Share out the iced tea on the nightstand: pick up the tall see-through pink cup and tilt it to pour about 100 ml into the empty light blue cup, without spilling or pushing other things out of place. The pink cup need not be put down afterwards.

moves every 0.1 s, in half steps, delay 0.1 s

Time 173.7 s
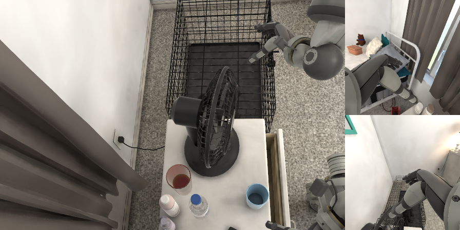C562 R526668380428565524530499595081t513490603i518589604m503590605r489590602l476588586e588605403 L519672263424564510522511597081t513510603i518411604m503411605r489410602l476412586e555615212

hold
R500496500 L500496500
Re503508506 Le497506496
Re503518511 Le492514494
R500502500e502524513 L500502500e488518493
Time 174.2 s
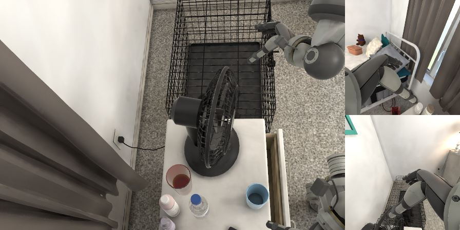C562 R526667380428565524530499595081t513490603i518589604m503590605r489590602l476588586e589605404 L519671263424564510522511597081t513510603i518411604m503411605r489410602l476412586e555616212

R497502501e502520510 L497502501e489516494
Re501512507 Le492510498
hold
hold
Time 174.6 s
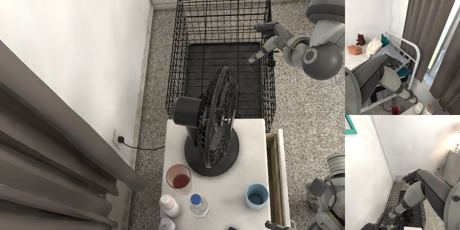C562 R526667380427565524530499595081t513490603i518589604m503590605r489590602l476588586e589609406 L519672263424564510522511597081t513510603i518411604m503411605r489410602l476412586e553619211

hold
L498502499
hold
hold
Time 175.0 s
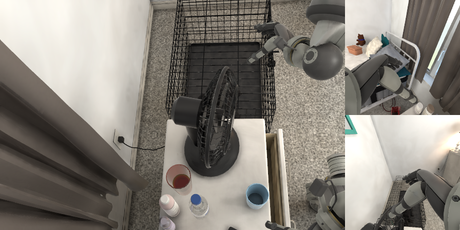C562 R526668380428565524530499595081t513490603i518589604m503590605r489590602l476588586e589609406 L519672263424564510522511597081t513510603i518411604m503411605r489410602l476412586e553619210

R502504501496502500500
R502514505491504500500
R506524510484508500500
R509534514478512499500e512520524
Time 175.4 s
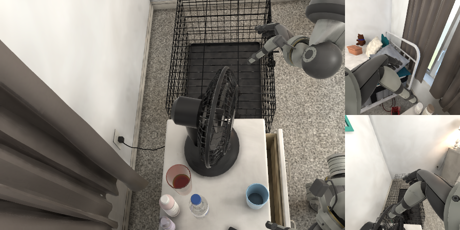C562 R526670381428566523532503595081t513490603i518589604m503590605r489590602l476588586e589610407 L519672263424564510522511597081t513510603i518411604m503411605r489410602l476412586e553619210

R510542515470514500500e515524524
R514552516463520501500e520532531
R518562517457524500500e523542537
R522570514453528500500e525550538
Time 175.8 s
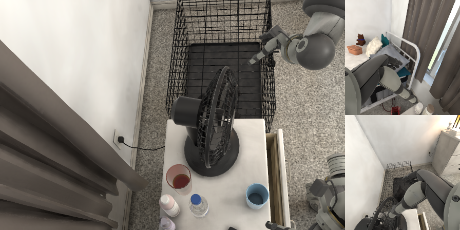C562 R529680384430570515544526586081t513490603i518589604m503590605r489590602l476588586e592616413 L519672263424564510522511597081t513510603i518411604m503411605r489410602l476412586e553619210

R527576510445534500500e531556539
R529580502441542500500e536568544
R532582495436548500500e540572539
R534584487433554498500e547576539
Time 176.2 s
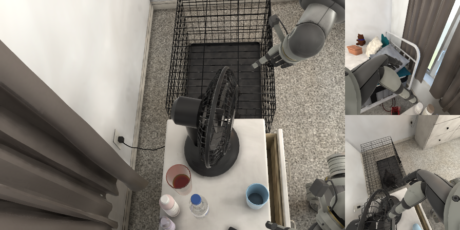C562 R535697385433574504564556552081t513490603i518589604m503590605r489590602l476588586e599628422 L519672263424564510522511597081t513510603i518411604m503411605r489410602l476412586e553619210

R535582478429558496500e555584534
R537580470426564495500e559590529
R534574461425570492500e563594522
R531566455423574486500
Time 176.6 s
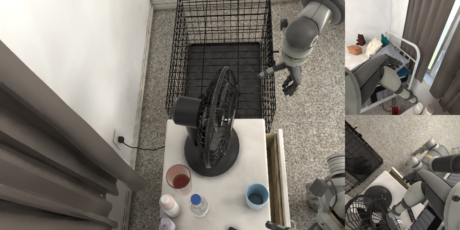C562 R543715379434575494575564483081t513490603i518589604m503590605r489590602l476588586e610647429 L519672263424564510522511597081t513510603i518411604m503411605r489410602l476412586e553619210

R525558452423578484500
R519550451420582480500
R515544451420584476500
R510538456420584471500
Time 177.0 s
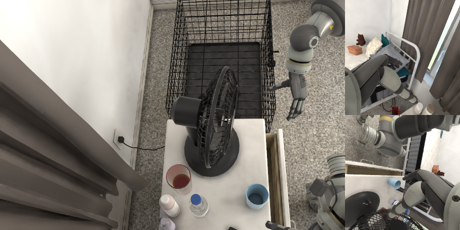C562 R548727368439578487547522415081t513490603i518589604m503590605r489590602l476588586e626669430 L519672263424564510522511597081t513510603i518411604m503411605r489410602l476412586e553619210

R505532462419582468500
R502530467419580466500
R498530474418578463500
R497532480420576462500
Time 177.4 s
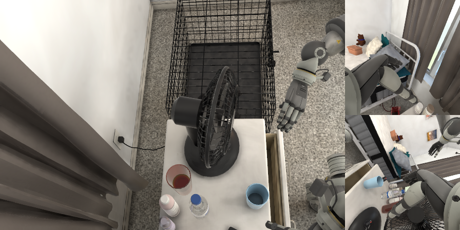C562 R549735360448581472485459410081t513490603i518589604m503590605r489590602l476588586e642689423 L519672263424564510522511597081t513510603i518411604m503411605r489410602l476412586e553619210

R497532485420574462500
R498536490423570461500e564568423
R501540494425566462500e558560420
R505542496427562466500e551550421
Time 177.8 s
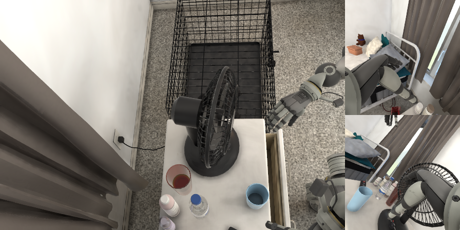C562 R549742356450573453432434469081t513490603i518589604m503590605r489590602l476588586e656705408 L519672263424564510522511597081t513510603i518411604m503411605r489410602l476412586e553619210

R507544495432556466500e543542423
R510546494437552469500
R512544490443548472500
R513542489446544474500
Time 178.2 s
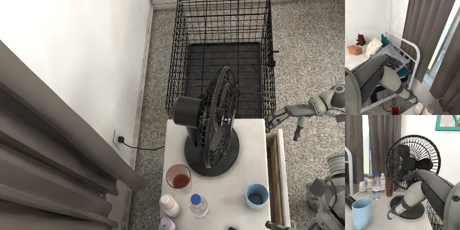C562 R550751355444559441417454533081t513490603i518589604m503590605r489590602l476588586e666715390 L519672263424564510522511597081t513510603i518411604m503411605r489410602l476412586e553619210

R513540489451538476500
R516536488458532480500
R514532487466528482500
R511526488472522485500
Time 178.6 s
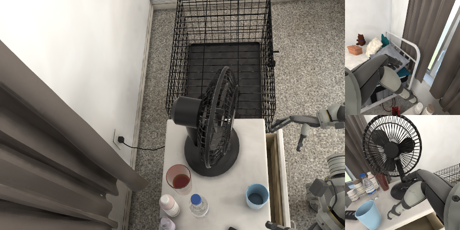C562 R553759352437548439426486566081t513490603i518589604m503590605r489590602l476588586e671719377 L519672263424564510522511597081t513510603i518411604m503411605r489410602l476412586e553619210

R507520490478518491500
R506512494486512492500
R505506496493506496500 L500500500
hold
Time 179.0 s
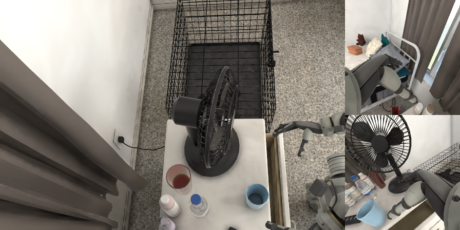C562 R555763350433544440434501575081t513490603i518589604m503590605r489590602l476588586e673721369 L519672263424564510522511597081t513510603i518411604m503411605r489410602l476412586e553619210

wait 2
Rt500499500i500502500
Rt500493497i500508496m500505498r500502499
Rt500486493i500515492m500511494r500508496l500504497
Rt499484489i500519487m500517488r500512493l499509493
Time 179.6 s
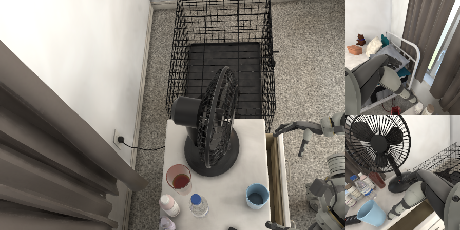C562 R555763350433543440434502575081t512488603i518590604m503591605r489590602l476588586e674721369 L519672263424564510522511597081t513510603i518411604m503411605r489410602l476412586e553619210

Rt500486489r500518487l498515486
Ri500509492m500509493r500513490l498513488
Rt500496496i500504496m500506496r500508493
Rr500503497
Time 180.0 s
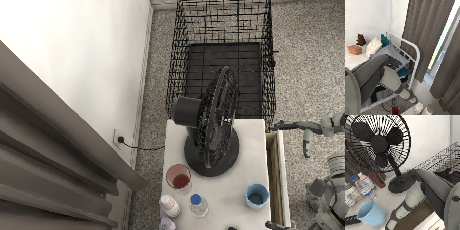C562 R555763350433543440434501575081t512471591i518608592m503607594r489608591l475599577e674721369 L519672263424564510522511597081t513510603i518411604m503411605r489410602l476412586e553619210

Rt500499499i500498501m501500500r500499500
R486502492500502496500t501503503i500493505m500495504r500496504l501496504e485508510
R466504482502506492500t501507506m500491507r500492507l501495505e466522513
R444508473504512488500t500510508i500494504m500494504e444538507
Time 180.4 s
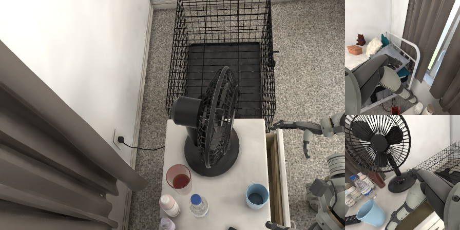C562 R554763349433544441435502576081t512470590i518607592m504609593r489609589l475600575e672722369 L519672263424564510522511597081t513510603i518411604m503411605r489410602l476412586e553619210

R428510464506516485500i500495504m500494504r500495504
R419512457508516481500t500501500i500496503r500496502
R415516455506518480500t500499499m500497502
R413518454506518480500t500500499i500498501r500498501e394552453
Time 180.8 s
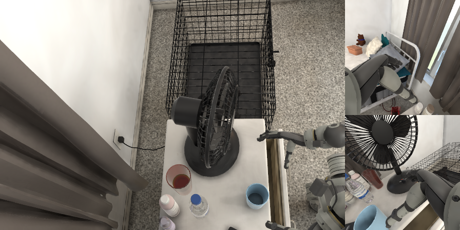C562 R539766342432554450444506582081t513478597i518600597m504601599r489601596l476596580e657732367 L519672263424564510522511597081t513510603i518411604m503411605r489410602l476412586e553619211

R414518452506518480500t500501501e380542475
R415522455506518480500t500502502e373528487
R418526459507518483500t500503502i500497502m500498501e371516488
R426530465508518486500t500501500i500500501m500500501e380506486
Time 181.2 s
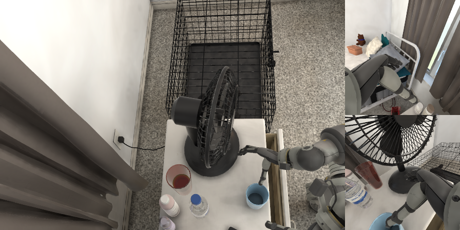C562 R520771332434565462457509590081t513478597i518599598m504599599r489599596l476596580e632741359 L519672263424564510522511597081t513510603i518411604m503411605r489410602l476412586e553619210

R434536472508516489500t500501500i500501500m500501500e392498486
R436540480509514491500i500501499m500501500e400490483
R434542488508514493500e411488471
R441536496509512496500e428488464
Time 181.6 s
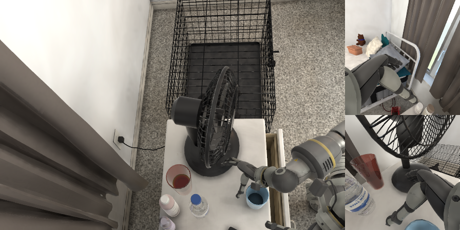C562 R505779326436573474469506595081t513480598i518598599m504600600r489599597l476596580e607741356 L519672263424564510522511597081t513510603i518411604m503411605r489410602l476412586e553619210

R451530503507508499500t500499500
R468516505506504501500
R486506504
hold
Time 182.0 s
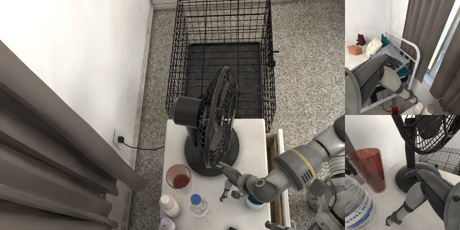C562 R494785326436575483476501597081t513480598i518598599m504599600r489599597l476596580e595739349 L519672263424564510522511597081t513510603i518411604m503411605r489410602l476412586e553619210

hold
R501498498501500498500
R494494494506498492500
R487488491515496485500
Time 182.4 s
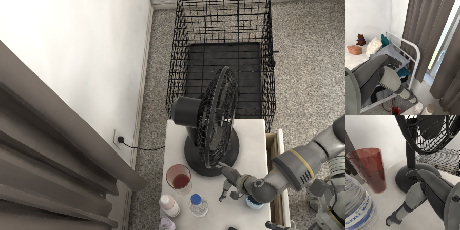C562 R493785326437576484476500597081t513480598i518598599m504599600r489599597l476596580e595738349 L519672263424564510522511597081t513510603i518411604m503411605r489410602l476412586e553619210

R481494492522494480500
R477506501525494482500
R468514522526494493500
R461516538522494505500
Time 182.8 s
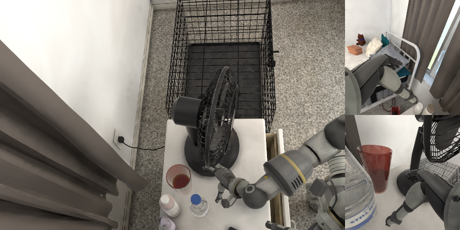C562 R489785326447585495471487595081t513480598i518598599m504599600r489599597l476596580e587736345 L519672263424564510522511597081t513510603i518411604m503411605r489410602l476412586e553619210

R459512539508496515500
R456504531494500524500
R459498521486504526500
R464492513481506528500
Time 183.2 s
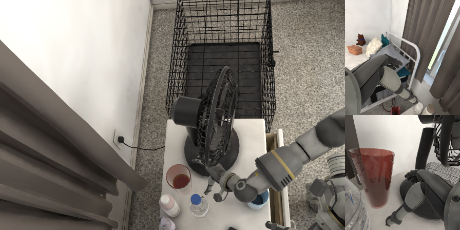C562 R479787334436577497472480594081t513480598i518598599m504599600r489599597l476596580e581733346 L519672263424564510522511597081t513510603i518411604m503411605r489410602l476412586e553619210

R470488502479508527500
R473486495480510525500
R476486490482508522500
R477484488484502521500
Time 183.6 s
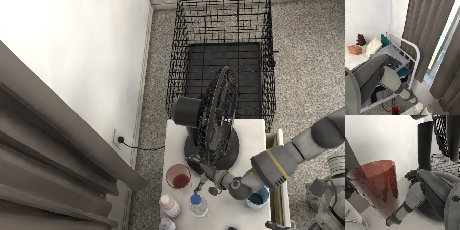C562 R472784334422562491481490598081t513480598i518598599m504599600r489599597l476596580e577730345 L519672263424564510522511597081t513510603i518411604m503411605r489410602l476412586e553619210

R478480486487498516500
R481480485488494510500
R482478483492492502500
R484478487496494495500
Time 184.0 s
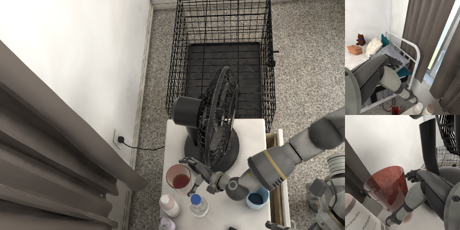C562 R468779331417553484479498598081t513480598i518598599m504599600r489599597l476596580e575729344 L519672263424564510522511597081t513510603i518411604m503411605r489410602l476412586e553619210

R483478489498494492500
R487484491500496491500
R491492495501498494500
hold
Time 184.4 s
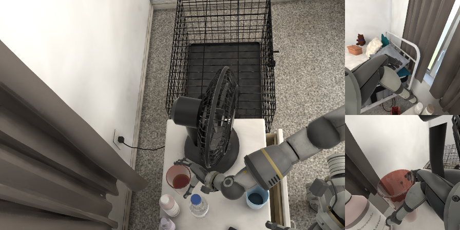C562 R464775328420557480476500597081t513480598i518598599m504599600r489599597l476596580e574728344 L519672263424564510522511597081t513510603i518411604m503411605r489410602l476412586e553619210

R500500500
hold
Ri500499501m500497501r500499501l500498501
Ri500496503m500494503r500496503l500496503
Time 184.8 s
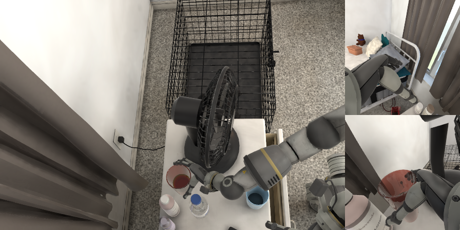C562 R464775328421557480476500597081t513480598i518598599m504599600r489599597l476596580e573728344 L519672263424564510522511597081t513510603i518411604m503411605r489410602l476412586e553619210

Ri500495503m500494503r500495503l500496503
Ri500494504m500495503r500495503l500495503
Rm500495503r500495503l500495503
Ri500499500m500495502r500495503l500495503
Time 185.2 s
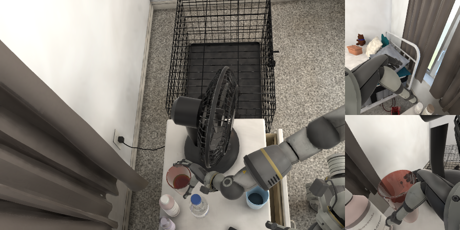C562 R464775328421557480476500597081t513480598i518594602m504593604r490594600l477588586e573728344 L519672263424564510522511597081t513510603i518411604m503411605r489410602l476412586e553619210

Rm500495501r500494502l500496502
Ri500501499m500495500r500494501l500495502
Rm500495500r500495500l500495502
Rm500495500r500496500l499495502
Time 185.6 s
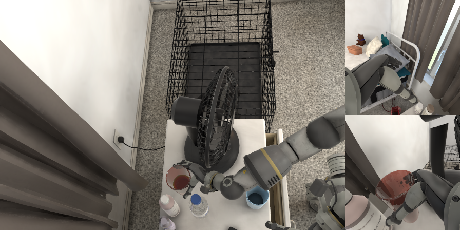C562 R464775328421557480476500597081t513480598i517591603m504586605r490587602l478579590e573728344 L519672263424564510522511597081t513510603i518411604m503411605r489410602l476412586e553619210

Rm500495500r500496500l499495501
Rm500495500r500496500l499495500
Rm500495500r500496500
Rm500495500r500496500
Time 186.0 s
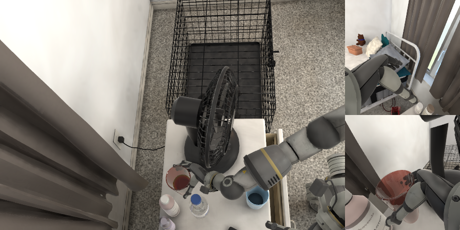C562 R464775328421557480476500597081t513480598i517591603m504580605r490582602l477570593e573728344 L519672263424564510522511597081t513510603i518411604m503411605r489410602l476412586e553619210

Rm500495500r500496500l500498499
Rt500501500i500499500m500499500r500498500l500501500
Rt500512505i500492503m500497500l500510499
Rt500524507i500486504m500494500
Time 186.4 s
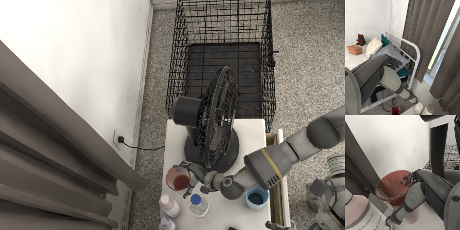C562 R464775328421557480476500597081t513480598i517589604m504577605r490578602l477570592e573728344 L519672263424564510522511597081t513510603i518411604m503411605r489410602l476412586e553619210

Rt501532506i500483503m500491499
Rt501525503i500485502m500490499
Rt501526502i500481501m500482497r500498500l500499501
Rt500530503i500478499m500477497r500494500l500496501
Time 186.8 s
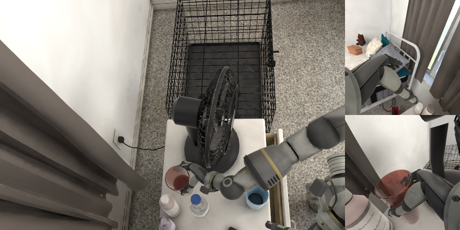C562 R464775328421557480476500597072t513494604i517580606m504577605r490578602l477578591e573728344 L519672263424564510522511597081t513510603i518411604m503411605r489410602l476412586e553619210

Ri500480499r500491500l500492501
R500498500t500533503i500483499r500492500e495496504
R502490496502504505500i500484499r500497500e495496504
R501480494503508511500e496496500
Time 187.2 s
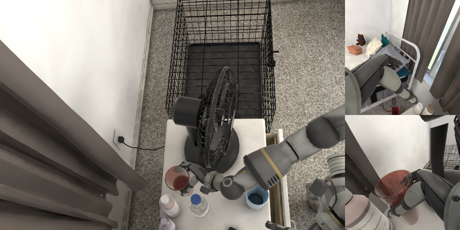C562 R464775328420557480476500597072t513492604i517577606m503576606r489574602l477570592e573727344 L519672263424564510522511597081t513510603i518411604m503411605r489410602l476412586e553619210

R501464489505510512500e494496499
R501452489504512514500t499532503e496496495
R500448491503512511500e496496495
R498448492503510506500e490494502
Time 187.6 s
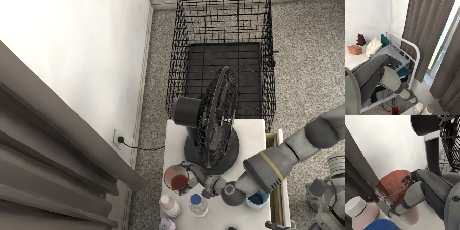C562 R465767326414550489484495599072t513492604i517578605m503576606r489575602l477570592e572727344 L519672263424564510522511597081t513510603i518411604m503411605r489410602l476412586e553619210

R489448494504506505500t499531502i500482500m501477495e484488505
R486452497504506502500e481484501
R486454497503506499500e480482496
R482454495504506497500e475480496
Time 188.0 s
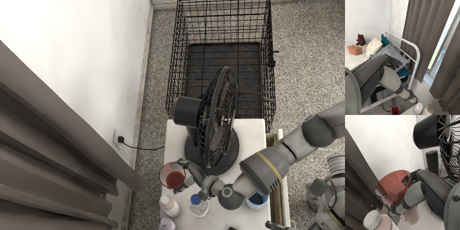C562 R462756325412548495490492599071t512493604i517578605m503576606r489576602l477570592e569724344 L519672263424564510522511597081t513510603i518411604m503411605r489410602l476412586e553619210

R480450496504508497500e466472500
R480446496504508497500t500529502e461464502
R480438494504508497500e463462501
R485430490503508495500e464462499
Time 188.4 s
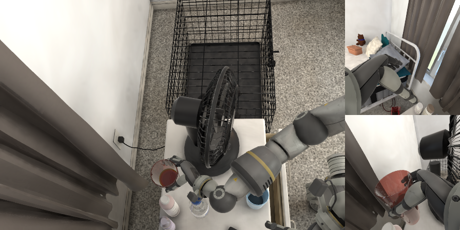C562 R458745325413550501495489599071t512493604i517578606m503576606r489575602l477570592e562718344 L519672263424564510522511597081t513510603i518411604m503411605r489410602l476412586e553619210

R495426484501506494500e473470499
R505424478501504494500e482480500
R519430469498500495500t500528503e492490498
R530436461497496496500e498498499
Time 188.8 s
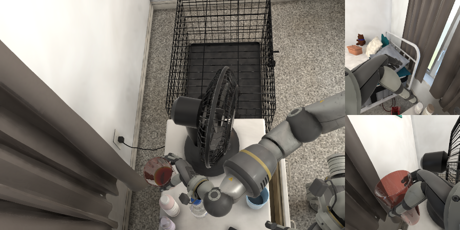C562 R458729321416553505499488599071t512493604i517578606m503576606r489575602l477570592e557712344 L519672263424564510522511597081t513510603i518411604m503411605r489410602l476412586e553619210

R543448457496494495500
R555458457496494495500
R565468458496492498500
R573478462496490498500
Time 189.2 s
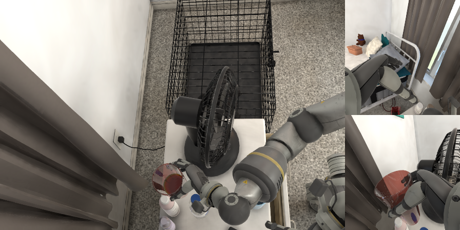C562 R468718311417556500494492599072t512492604i517577606m503576606r489575602l477570592e558713344 L519672263424564510522511597081t513510603i518411604m503411605r489410602l476412586e553619210

R579490472496488498500
R582500478496486498500
R581512489498486499500
R576520497500488500500
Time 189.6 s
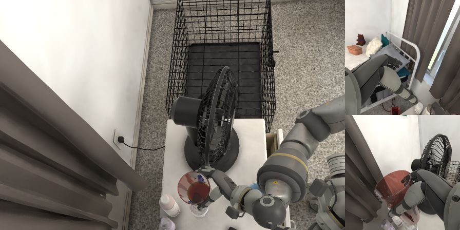C562 R486717305419557490484495599072t512492604i517577606m503576606r489575602l477570592e565721346 L519672263424564510522511597081t513510603i518411604m503411605r489410602l476412586e553619210

R573530507500486500500e546534545
R572538518500484500500e550530559
R567544527504484502500e558530565
R565548532506484501500e574534557
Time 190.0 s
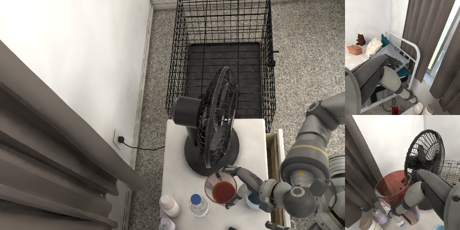C562 R502724307420557481473494596072t512492604i517577606m503576606r489575602l477570592e575728356 L519672263424564510522511597081t513510603i518411604m503411605r489410602l476412586e553619210

R557552537509484500500e575526560
R554552540514484499500e563510570
R545552542522484498500e546496572
R539550541526484498500i499482500m501478496
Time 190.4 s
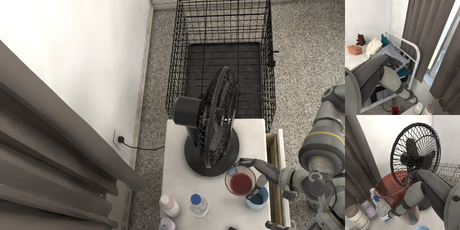C562 R514736315423559477461486591072t512492604i517577606m503576606r489575602l477570592e590733370 L519672263424564510522511597081t513510603i518411604m503411605r489410602l476412586e553619210

R532546537529484497500
R526542532532484495500
R521540529532486495500
R517542527532486495500e507484533
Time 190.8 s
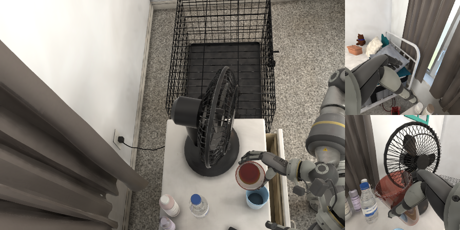C562 R521746323427566482450467580072t512492604i517577606m503575607r489575602l477570592e597731383 L519672263424564510522511597081t513510603i518411604m503411605r489410602l476412586e553619210

R517544523535486494500e504486527
R515542519534488495500e503490520
R513544514532488495500e502492513
R511544513532488495500e502494508
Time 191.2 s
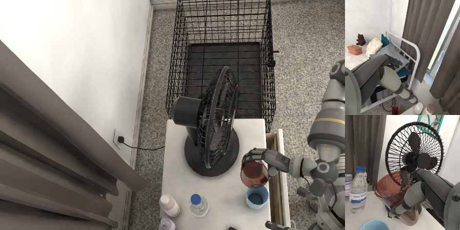C562 R525756328431572492441451564072t513492604i516577606m503575607r489574602l477570592e599728389 L519672263424564510522511597081t513510603i518411604m503411605r489410602l476412586e553619210

R510542510530490495500e503498504
R510538507525490495500
R507530504520492497500
R505520503514496499500
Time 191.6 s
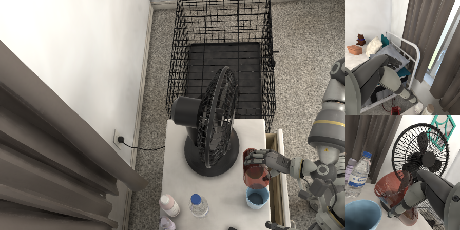C562 R527765331434575502435441548072t513492604i516577606m503575607r489574602l477570592e599727390 L519672263424564510522511597081t513510603i518411604m503411605r489410602l476412586e553619210

R504510500507498499500
hold
hold
hold
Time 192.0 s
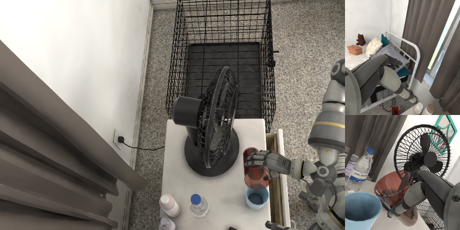C562 R527768331434575505434439544072t514492604i516577606m503575607r489574602l477570592e600728390 L519672263424564510522511597081t513510603i518411604m503411605r489410602l476412586e553619210

R497496496513500500500t497529503m501480496r500497501
R494494494527500501500
R496494491530500503500e481506481
R499494488530500503500e481506481
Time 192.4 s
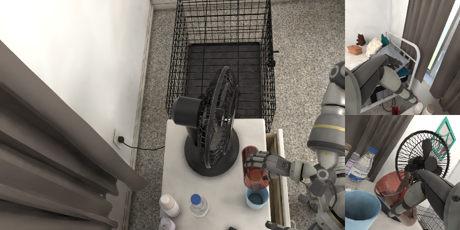C562 R527767331434574514434434536072t513492604i516577606m503575607r489574603l477570592e598728388 L519672263424564510522511597081t513510603i518411604m503411605r489410602l476412586e553619210

R500494487531500501500t497529503r500499500e486506479
R501494489531500501500e490504481
R502496492525500500500e490504485
R500498496518500500500
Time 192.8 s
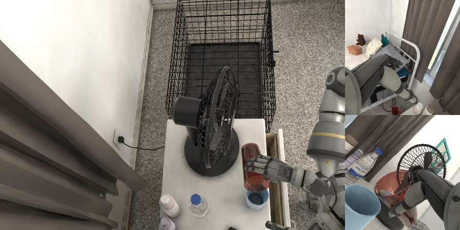C562 R527766329433568530435427520072t513492604i516577606m503575607r489574603l477570592e595729384 L519672263424564510522511597081t513510603i518411604m503411605r489410602l476412586e553619210

R500498496511500501500
hold
R501498498503500499500
R500500500503500499500
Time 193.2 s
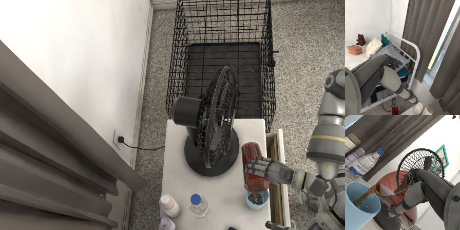C562 R527765328433565534435425516072t513492604i516577606m503575607r489574603l477570592e594730382 L519672263424564510522511597081t513510603i518411604m503411605r489410602l476412586e553619210

R500500500503500499500
R500498500
R500498500502500501500t496529503i501482500r501499500
R500498500504500502500
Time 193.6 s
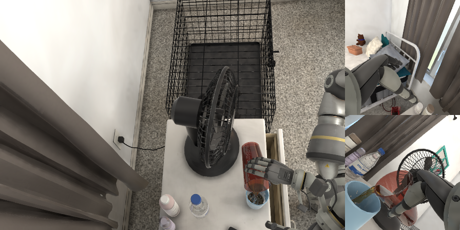C562 R527766328433565535435425514072t513492604i516577606m503575607r489574603l477570592e594730382 L519672263424564510522511597081t513510603i518411604m503411605r489410602l476412586e553619210

hold
R501498498503500499500
R501498498503500499500
R501498498503500499500
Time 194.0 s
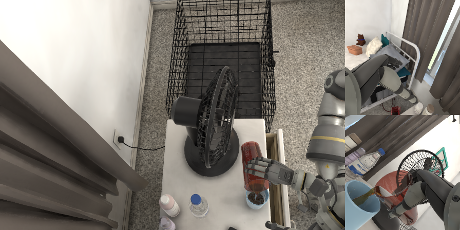C562 R527765328433564537435425513072t511491604i518577606m504575607r490575603l477570592e594730382 L519672263424564510522511597081t513510603i518411604m503411605r489410602l476412586e553619210

hold
R500500500502500501500
R500500500504500502500
R501498498t499529503r499499500
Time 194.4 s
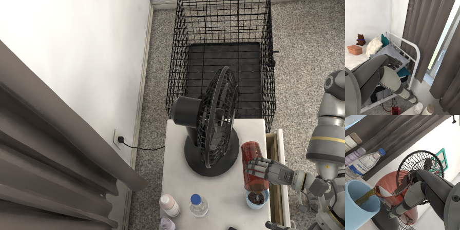C562 R527765328433564537435425512072t511491604i518577606m504575607r490575603l477570592e594730381 L519672263424564510522511597081t513510603i518411604m503411605r489410602l476412586e553619210

R501498498503500499500
R501498498503500499500
hold
R501500498503500499500
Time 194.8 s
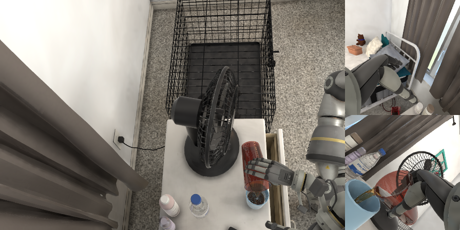C562 R527765328433563539435425511072t511492604i518577606m504575607r489575603l477570592e594730381 L519672263424564510522511597081t513510603i518411604m503411605r489410602l476412586e553619210

hold
R500498500502500501500t500529503i499482500
R500498500504500502500
hold
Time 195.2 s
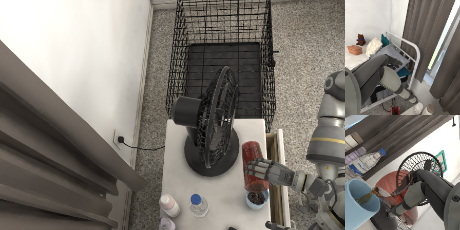C562 R527765328433562540435424510072t512492604i517577606m504575607r489575603l477570592e593730381 L519672263424564510522511597081t513510603i518411604m503411605r489410602l476412586e553619210

R499500497503500499500
hold
R501498498503500499500
R502500501500500500500
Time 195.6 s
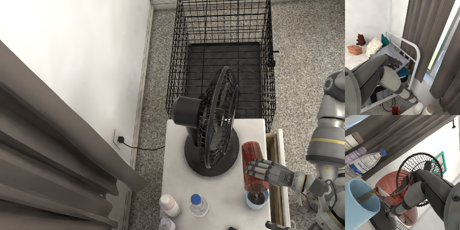C562 R527765327433562541435424508072t512492604i517577606m504575607r489575603l477570592e593731380 L519672263424564510522511597081t513510603i518411604m503411605r489410602l476412586e553619210

R500502504486500501500
R501502512470500500500
R500502513462500498500
R500504513462500498500e510488528
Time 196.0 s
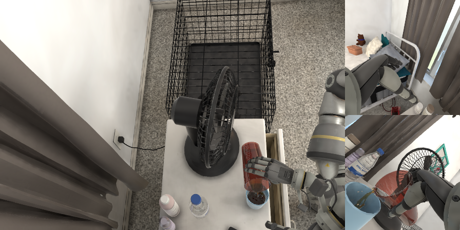C562 R527766329433567531435426519072t512492604i517577606m504575607r489575603l477570592e595730382 L519672263424564510522511597081t513510603i518411604m503411605r489410602l476412586e553619210

R500504516462500498500
R500504518462500498500
R500504516469500499500
R499502511477500501500
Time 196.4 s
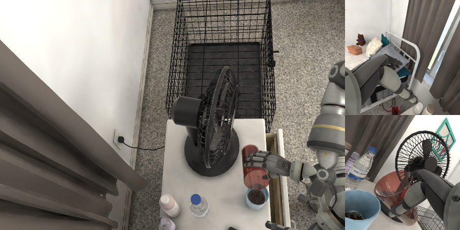C562 R527767331434574511434436539072t512492604i517577606m503575607r489575603l477570592e598728388 L519672263424564510522511597081t513510603i518411604m503411605r489410602l476412586e553619210

R501502507488500501500
R501500503
R500500500500500500500
hold
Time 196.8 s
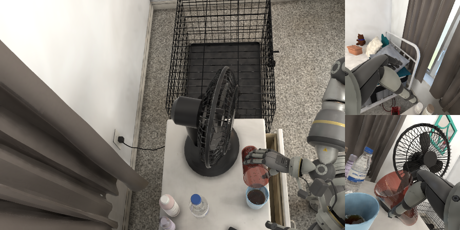C562 R527768332434575505434439544072t512492604i517577606m503575607r489575603l477570592e600727391 L519672263424564510522511597081t513510603i518411604m503411605r489410602l476412586e553619210

hold
hold
hold
hold
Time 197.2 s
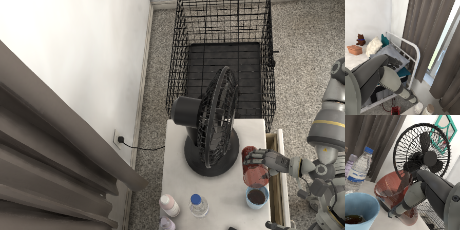C562 R527768332434575505434439544072t512492604i517577606m503575607r489575603l477570592e600727391 L519672263424564510522511597081t513510603i518411604m503411605r489410602l476412586e553619210

hold
hold
hold
hold
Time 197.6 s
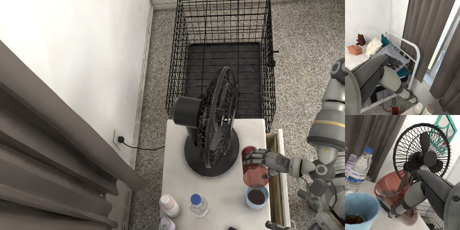C562 R527768332434575505434439544072t512492604i517577606m503575607r489575603l477570592e600727391 L519672263424564510522511597081t513510603i518411604m503411605r489410602l476412586e553619210

hold
hold
hold
hold
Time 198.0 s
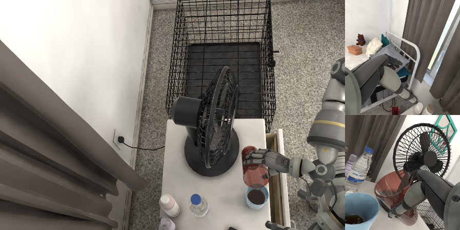C562 R527768332434575505434439544072t512492604i517577606m503575607r489575603l477570592e600727391 L519672263424564510522511597081t513510603i518411604m503411605r489410602l476412586e553619210

hold
hold
Rr501498500
hold
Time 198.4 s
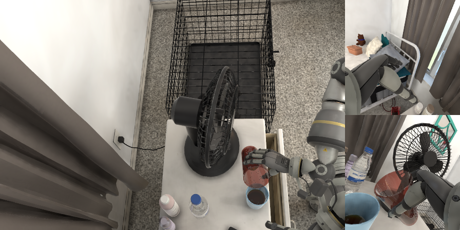C562 R527768332434575505434439544072t512492604i517577606m503575607r489575603l477570592e600727391 L519672263424564510522511597081t513510603i518411604m503411605r489410602l476412586e553619210

hold
hold
R504484514489500499500
R507470529479500498500
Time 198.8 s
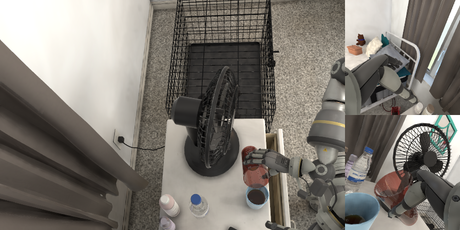C562 R527767332434575504434440545072t512492604i517577606m503575607r490574603l477570592e600727391 L519672263424564510522511597081t513510603i518411604m503411605r489410602l476412586e553619210

R511474531472502497500e512472545
R510488524466502496500
R508500515463500496500
R508506511463500496500
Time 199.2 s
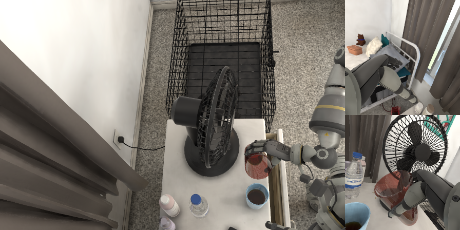C562 R529763338436576487433454558072t512492604i517577606m503575607r490574603l477570592e603722399 L519672263424564510522511597081t513510603i518411604m503411605r489410602l476412586e553619210

R507512508463502496500
R504514509462502498500
R502518510464502499500e511486517
R499518511466500500500
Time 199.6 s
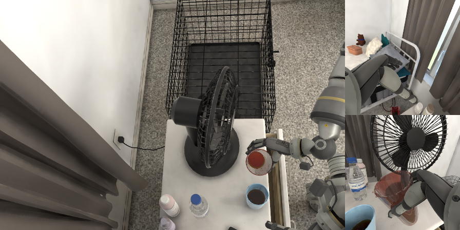C562 R530766339437570466433473569072t512492604i517577606m503575607r490574603l477570592e607719404 L519672263424564510522511597081t513510603i518411604m503411605r489410602l476412586e553619210

R493520510469500499500
R491520509472500501500
R489518503476500503500
R488518501480500503500e519512490
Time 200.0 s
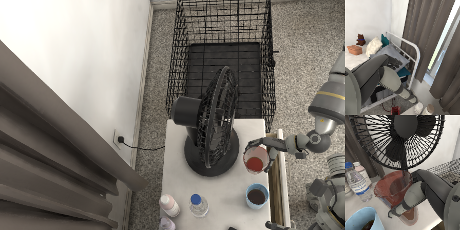C562 R528770340437560451433490574072t512492604i517577606m503575607r490574603l477570592e609717406 L519672263424564510522511597081t513510603i518411604m503411605r489410602l476412586e553619210

R489518499486500501500e522518484
R495520497490500502500e516516486
R496518498e511514488
R498514499e510512490
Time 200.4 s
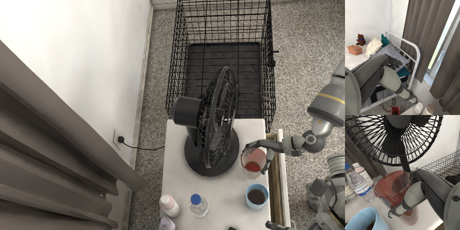C562 R526774340436554445433496574072t512492604i517577606m503575607r490575603l477570592e613720404 L519672263424564510522511597081t513510603i518411604m503411605r489410602l476412586e553619210

R502508501e507506495
hold
R500502500
hold
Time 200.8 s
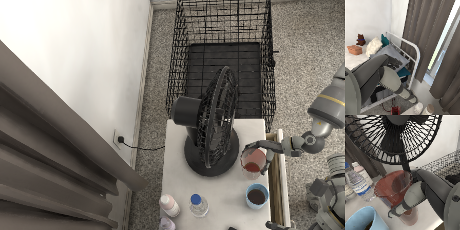C562 R526775340436554445433496574072t512492604i517577606m503575607r490574603l477570592e614722402 L519672263424564510522511597081t513510603i518411604m503411605r489410602l476412586e553619210

Rt500522503i500487500m500486498r500499500
Rt500507502i500495501m500495500
Rt500499500i500501500m500501500r500501500
Rl500501500
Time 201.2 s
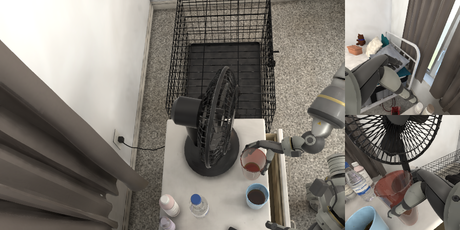C562 R526776340436554445433496574074t513490603i517578606m503576607r490575603l477570592e614722402 L519672263424564510522511597081t513510603i518411604m503411605r489410602l476412586e553619210

Rt499501500r500501500l500502500
Rt499500500i500500501m500500499r500501500l500502500
Rt499499499i500502501m500502500r500503500l500503500
Rt500493495i500506499m500509499r500510500l500507499
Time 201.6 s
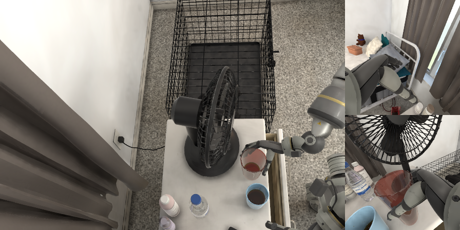C562 R526776340436554445433496574079t512488602i517581606m503578607r490576603l477572592e614722402 L519672263424564510522511597081t513510603i518411604m503411605r489410602l476412586e553619210

Rt499489492i500515494m500515498r500514498l500511496
Rt500486490i500521489m500516495r500516496l500512494
Rt500488491i501522487m500514493r500514493l500517490
Rt501493495i501513491m500512492r500514492l499517489
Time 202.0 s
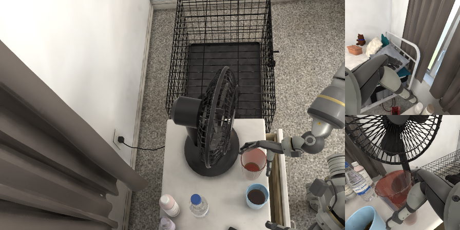C562 R526776340436554445433496574081t512474594i517597601m503593603r489592601l477584587e614722402 L519672263424564510522511597081t513510603i518411604m503411605r489410602l476412586e553619210

Ri501506495
Rt500500501i500502497m500505497l499506494
Rt500502502l500503497
Rl500503497
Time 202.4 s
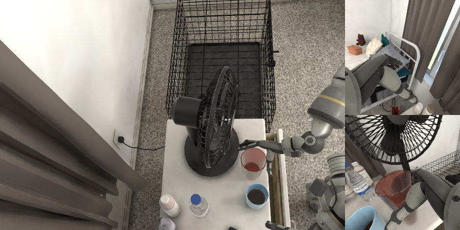C562 R526776340436554445433496574081t513471591i518603597m503603597r489604594l476598578e614722402 L519672263424564510522511597081t513510603i518411604m503411605r489410602l476412586e553619210

Rt500503502
R506494506t500503502i500503497
R512486511i500503497e521492511
R520476517i500503497e535488514
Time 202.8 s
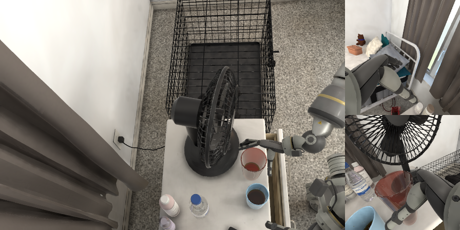C562 R527775341436554445433496574081t513474594i517603597m503604597r489604594l476600576e614721403 L519672263424564510522511597081t513510603i518411604m503411605r489410602l476412586e553619210

R526468523i501503497e542482520
R531460528i501503497e548478525
R534452529i501502497e552474525
R532448529i500502497e551470523
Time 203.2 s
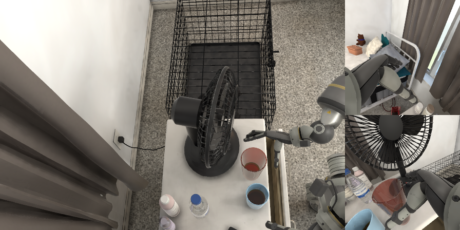C562 R533767346436554445433496574081t513475595i518603597m503604597r489604594l476600576e623718407 L519672263424564510522511597081t513510603i518411604m503411605r489410602l476412586e553619210

R530448525i500502497e539466525
R524456519i500503497
R517468516i500503497
R509482509i500503497
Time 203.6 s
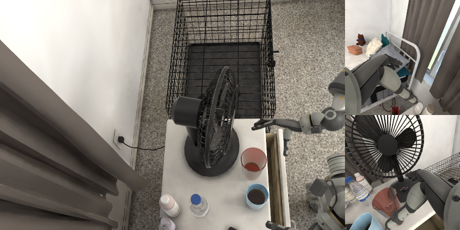C562 R539757351436554445433496574081t513475595i518603597m503604597r489604594l476600576e631711413 L519672263424564510522511597081t513510603i518411604m503411605r489410602l476412586e553619210

Ri500503497
R500500500i500503497
Ri500503497
R500500500i500503497
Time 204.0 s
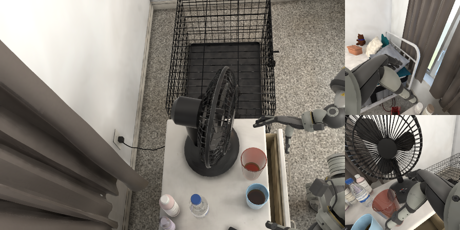C562 R540755352436554445433496574081t513475595i517603597m503604597r489604594l476600576e632708414 L519672263424564510522511597081t513510603i518411604m503411605r489410602l476412586e553619210

Ri500503497
Ri500503497
Ri501503497
Ri501503497
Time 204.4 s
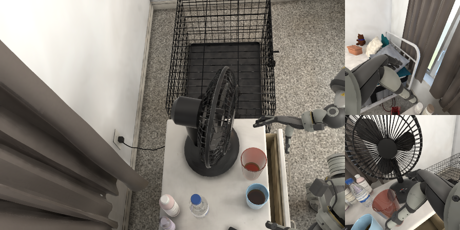C562 R540755352436554445433496574081t513475595i517603597m503604597r489604594l476600576e632708414 L519672263424564510522511597081t513510603i518411604m503411605r489410602l476412586e553619210

Ri500503497
Ri500503497
Ri500503497
Ri500502497
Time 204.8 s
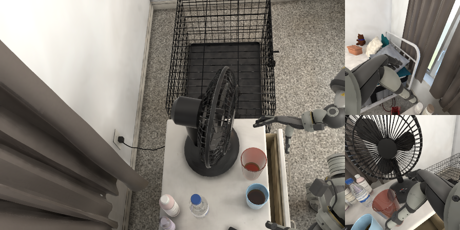C562 R540755352436554445433496574081t513475595i517603597m503604597r489604594l476600576e632708414 L519672263424564510522511597081t513510603i518411604m503411605r489410602l476412586e553619210

Ri500502497
Ri500502497
Ri500503497
Ri501503497
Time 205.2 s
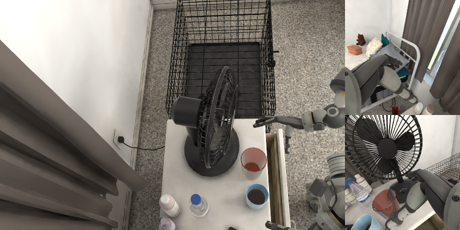C562 R540755352436554445433496574081t513475595i517603597m503604597r489604594l476600576e632708414 L519672263424564510522511597081t513510603i518411604m503411605r489410602l476412586e553619210

Ri501503497
hold
Ri500503497
Ri500503497
Ri500503497
Ri500503497
Ri500503497
Ri500503497
Ri500503497
Ri500503497
Ri500503497
Ri500503497
Ri500503497
Ri501503497
Ri501502497
Ri500502497
Ri500502497
Ri500503497
Ri500503497
Ri500503497
Ri500503497
hold
hold
Ri501503497
Ri501503497
Ri500503497
Ri500503497
Ri500503497
Ri500503497
Ri500503497
Ri500503497
Ri500502497
Ri501502497
Ri501502497
Ri500503497
Ri500503497
Ri500503497
Ri500503497
Ri500503497
Ri500503497
Ri500503497
Ri501503497
Ri501503497
Ri500503497
Ri500503497
Ri500503497
Ri500503497
Ri500503497
Ri500503497
Ri500502497
Ri501502497
Ri501502497
Ri500503497
Ri500503497
Ri500503497
Ri500503497
Ri500503497
Ri500503497
Ri500503497
Ri501503497
Ri501503497
Ri500503497
Ri500503497
Ri500503497
Ri500503497
Ri500503497
Ri500502497
Ri500502497
Ri501503497
Ri501503497
Ri500503497
Ri500503497
Ri500503497
Ri500503497
Ri500503497
Ri500503497
Ri500503497
Ri501502497
Ri501502497
Ri500502497
Ri500503497
Ri500503497
Ri500503497
Ri500503497
Ri500503497
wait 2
Ri501503497
Ri501503497
Ri500503497
Ri500503497
Ri500503497
Ri500503497
Ri500503497
Ri500502497
Ri500502497
Ri500502497
Ri501503497
Ri501503497
hold
Ri500503497
Ri500503497
Ri500503497
Ri500503497
Ri500503497
Ri500503497
Ri500503497
Ri500503497
Ri500503497
Ri500503497
Ri500503497
Ri501503497
Ri501502497
Ri501502497
Ri500502497
Ri500503497
Ri500503497
Ri500503497
Ri500503497
Ri500503497
Ri500503497
Ri500503497
Ri500503497
Ri500503497
Ri500503497
Ri501503497
Ri501503497
Ri501503497
Ri500503497
Ri500502497
Ri500502497
Ri500502497
Ri500503497
Ri500503497
Ri500503497
Ri500503497
Ri500503497
done
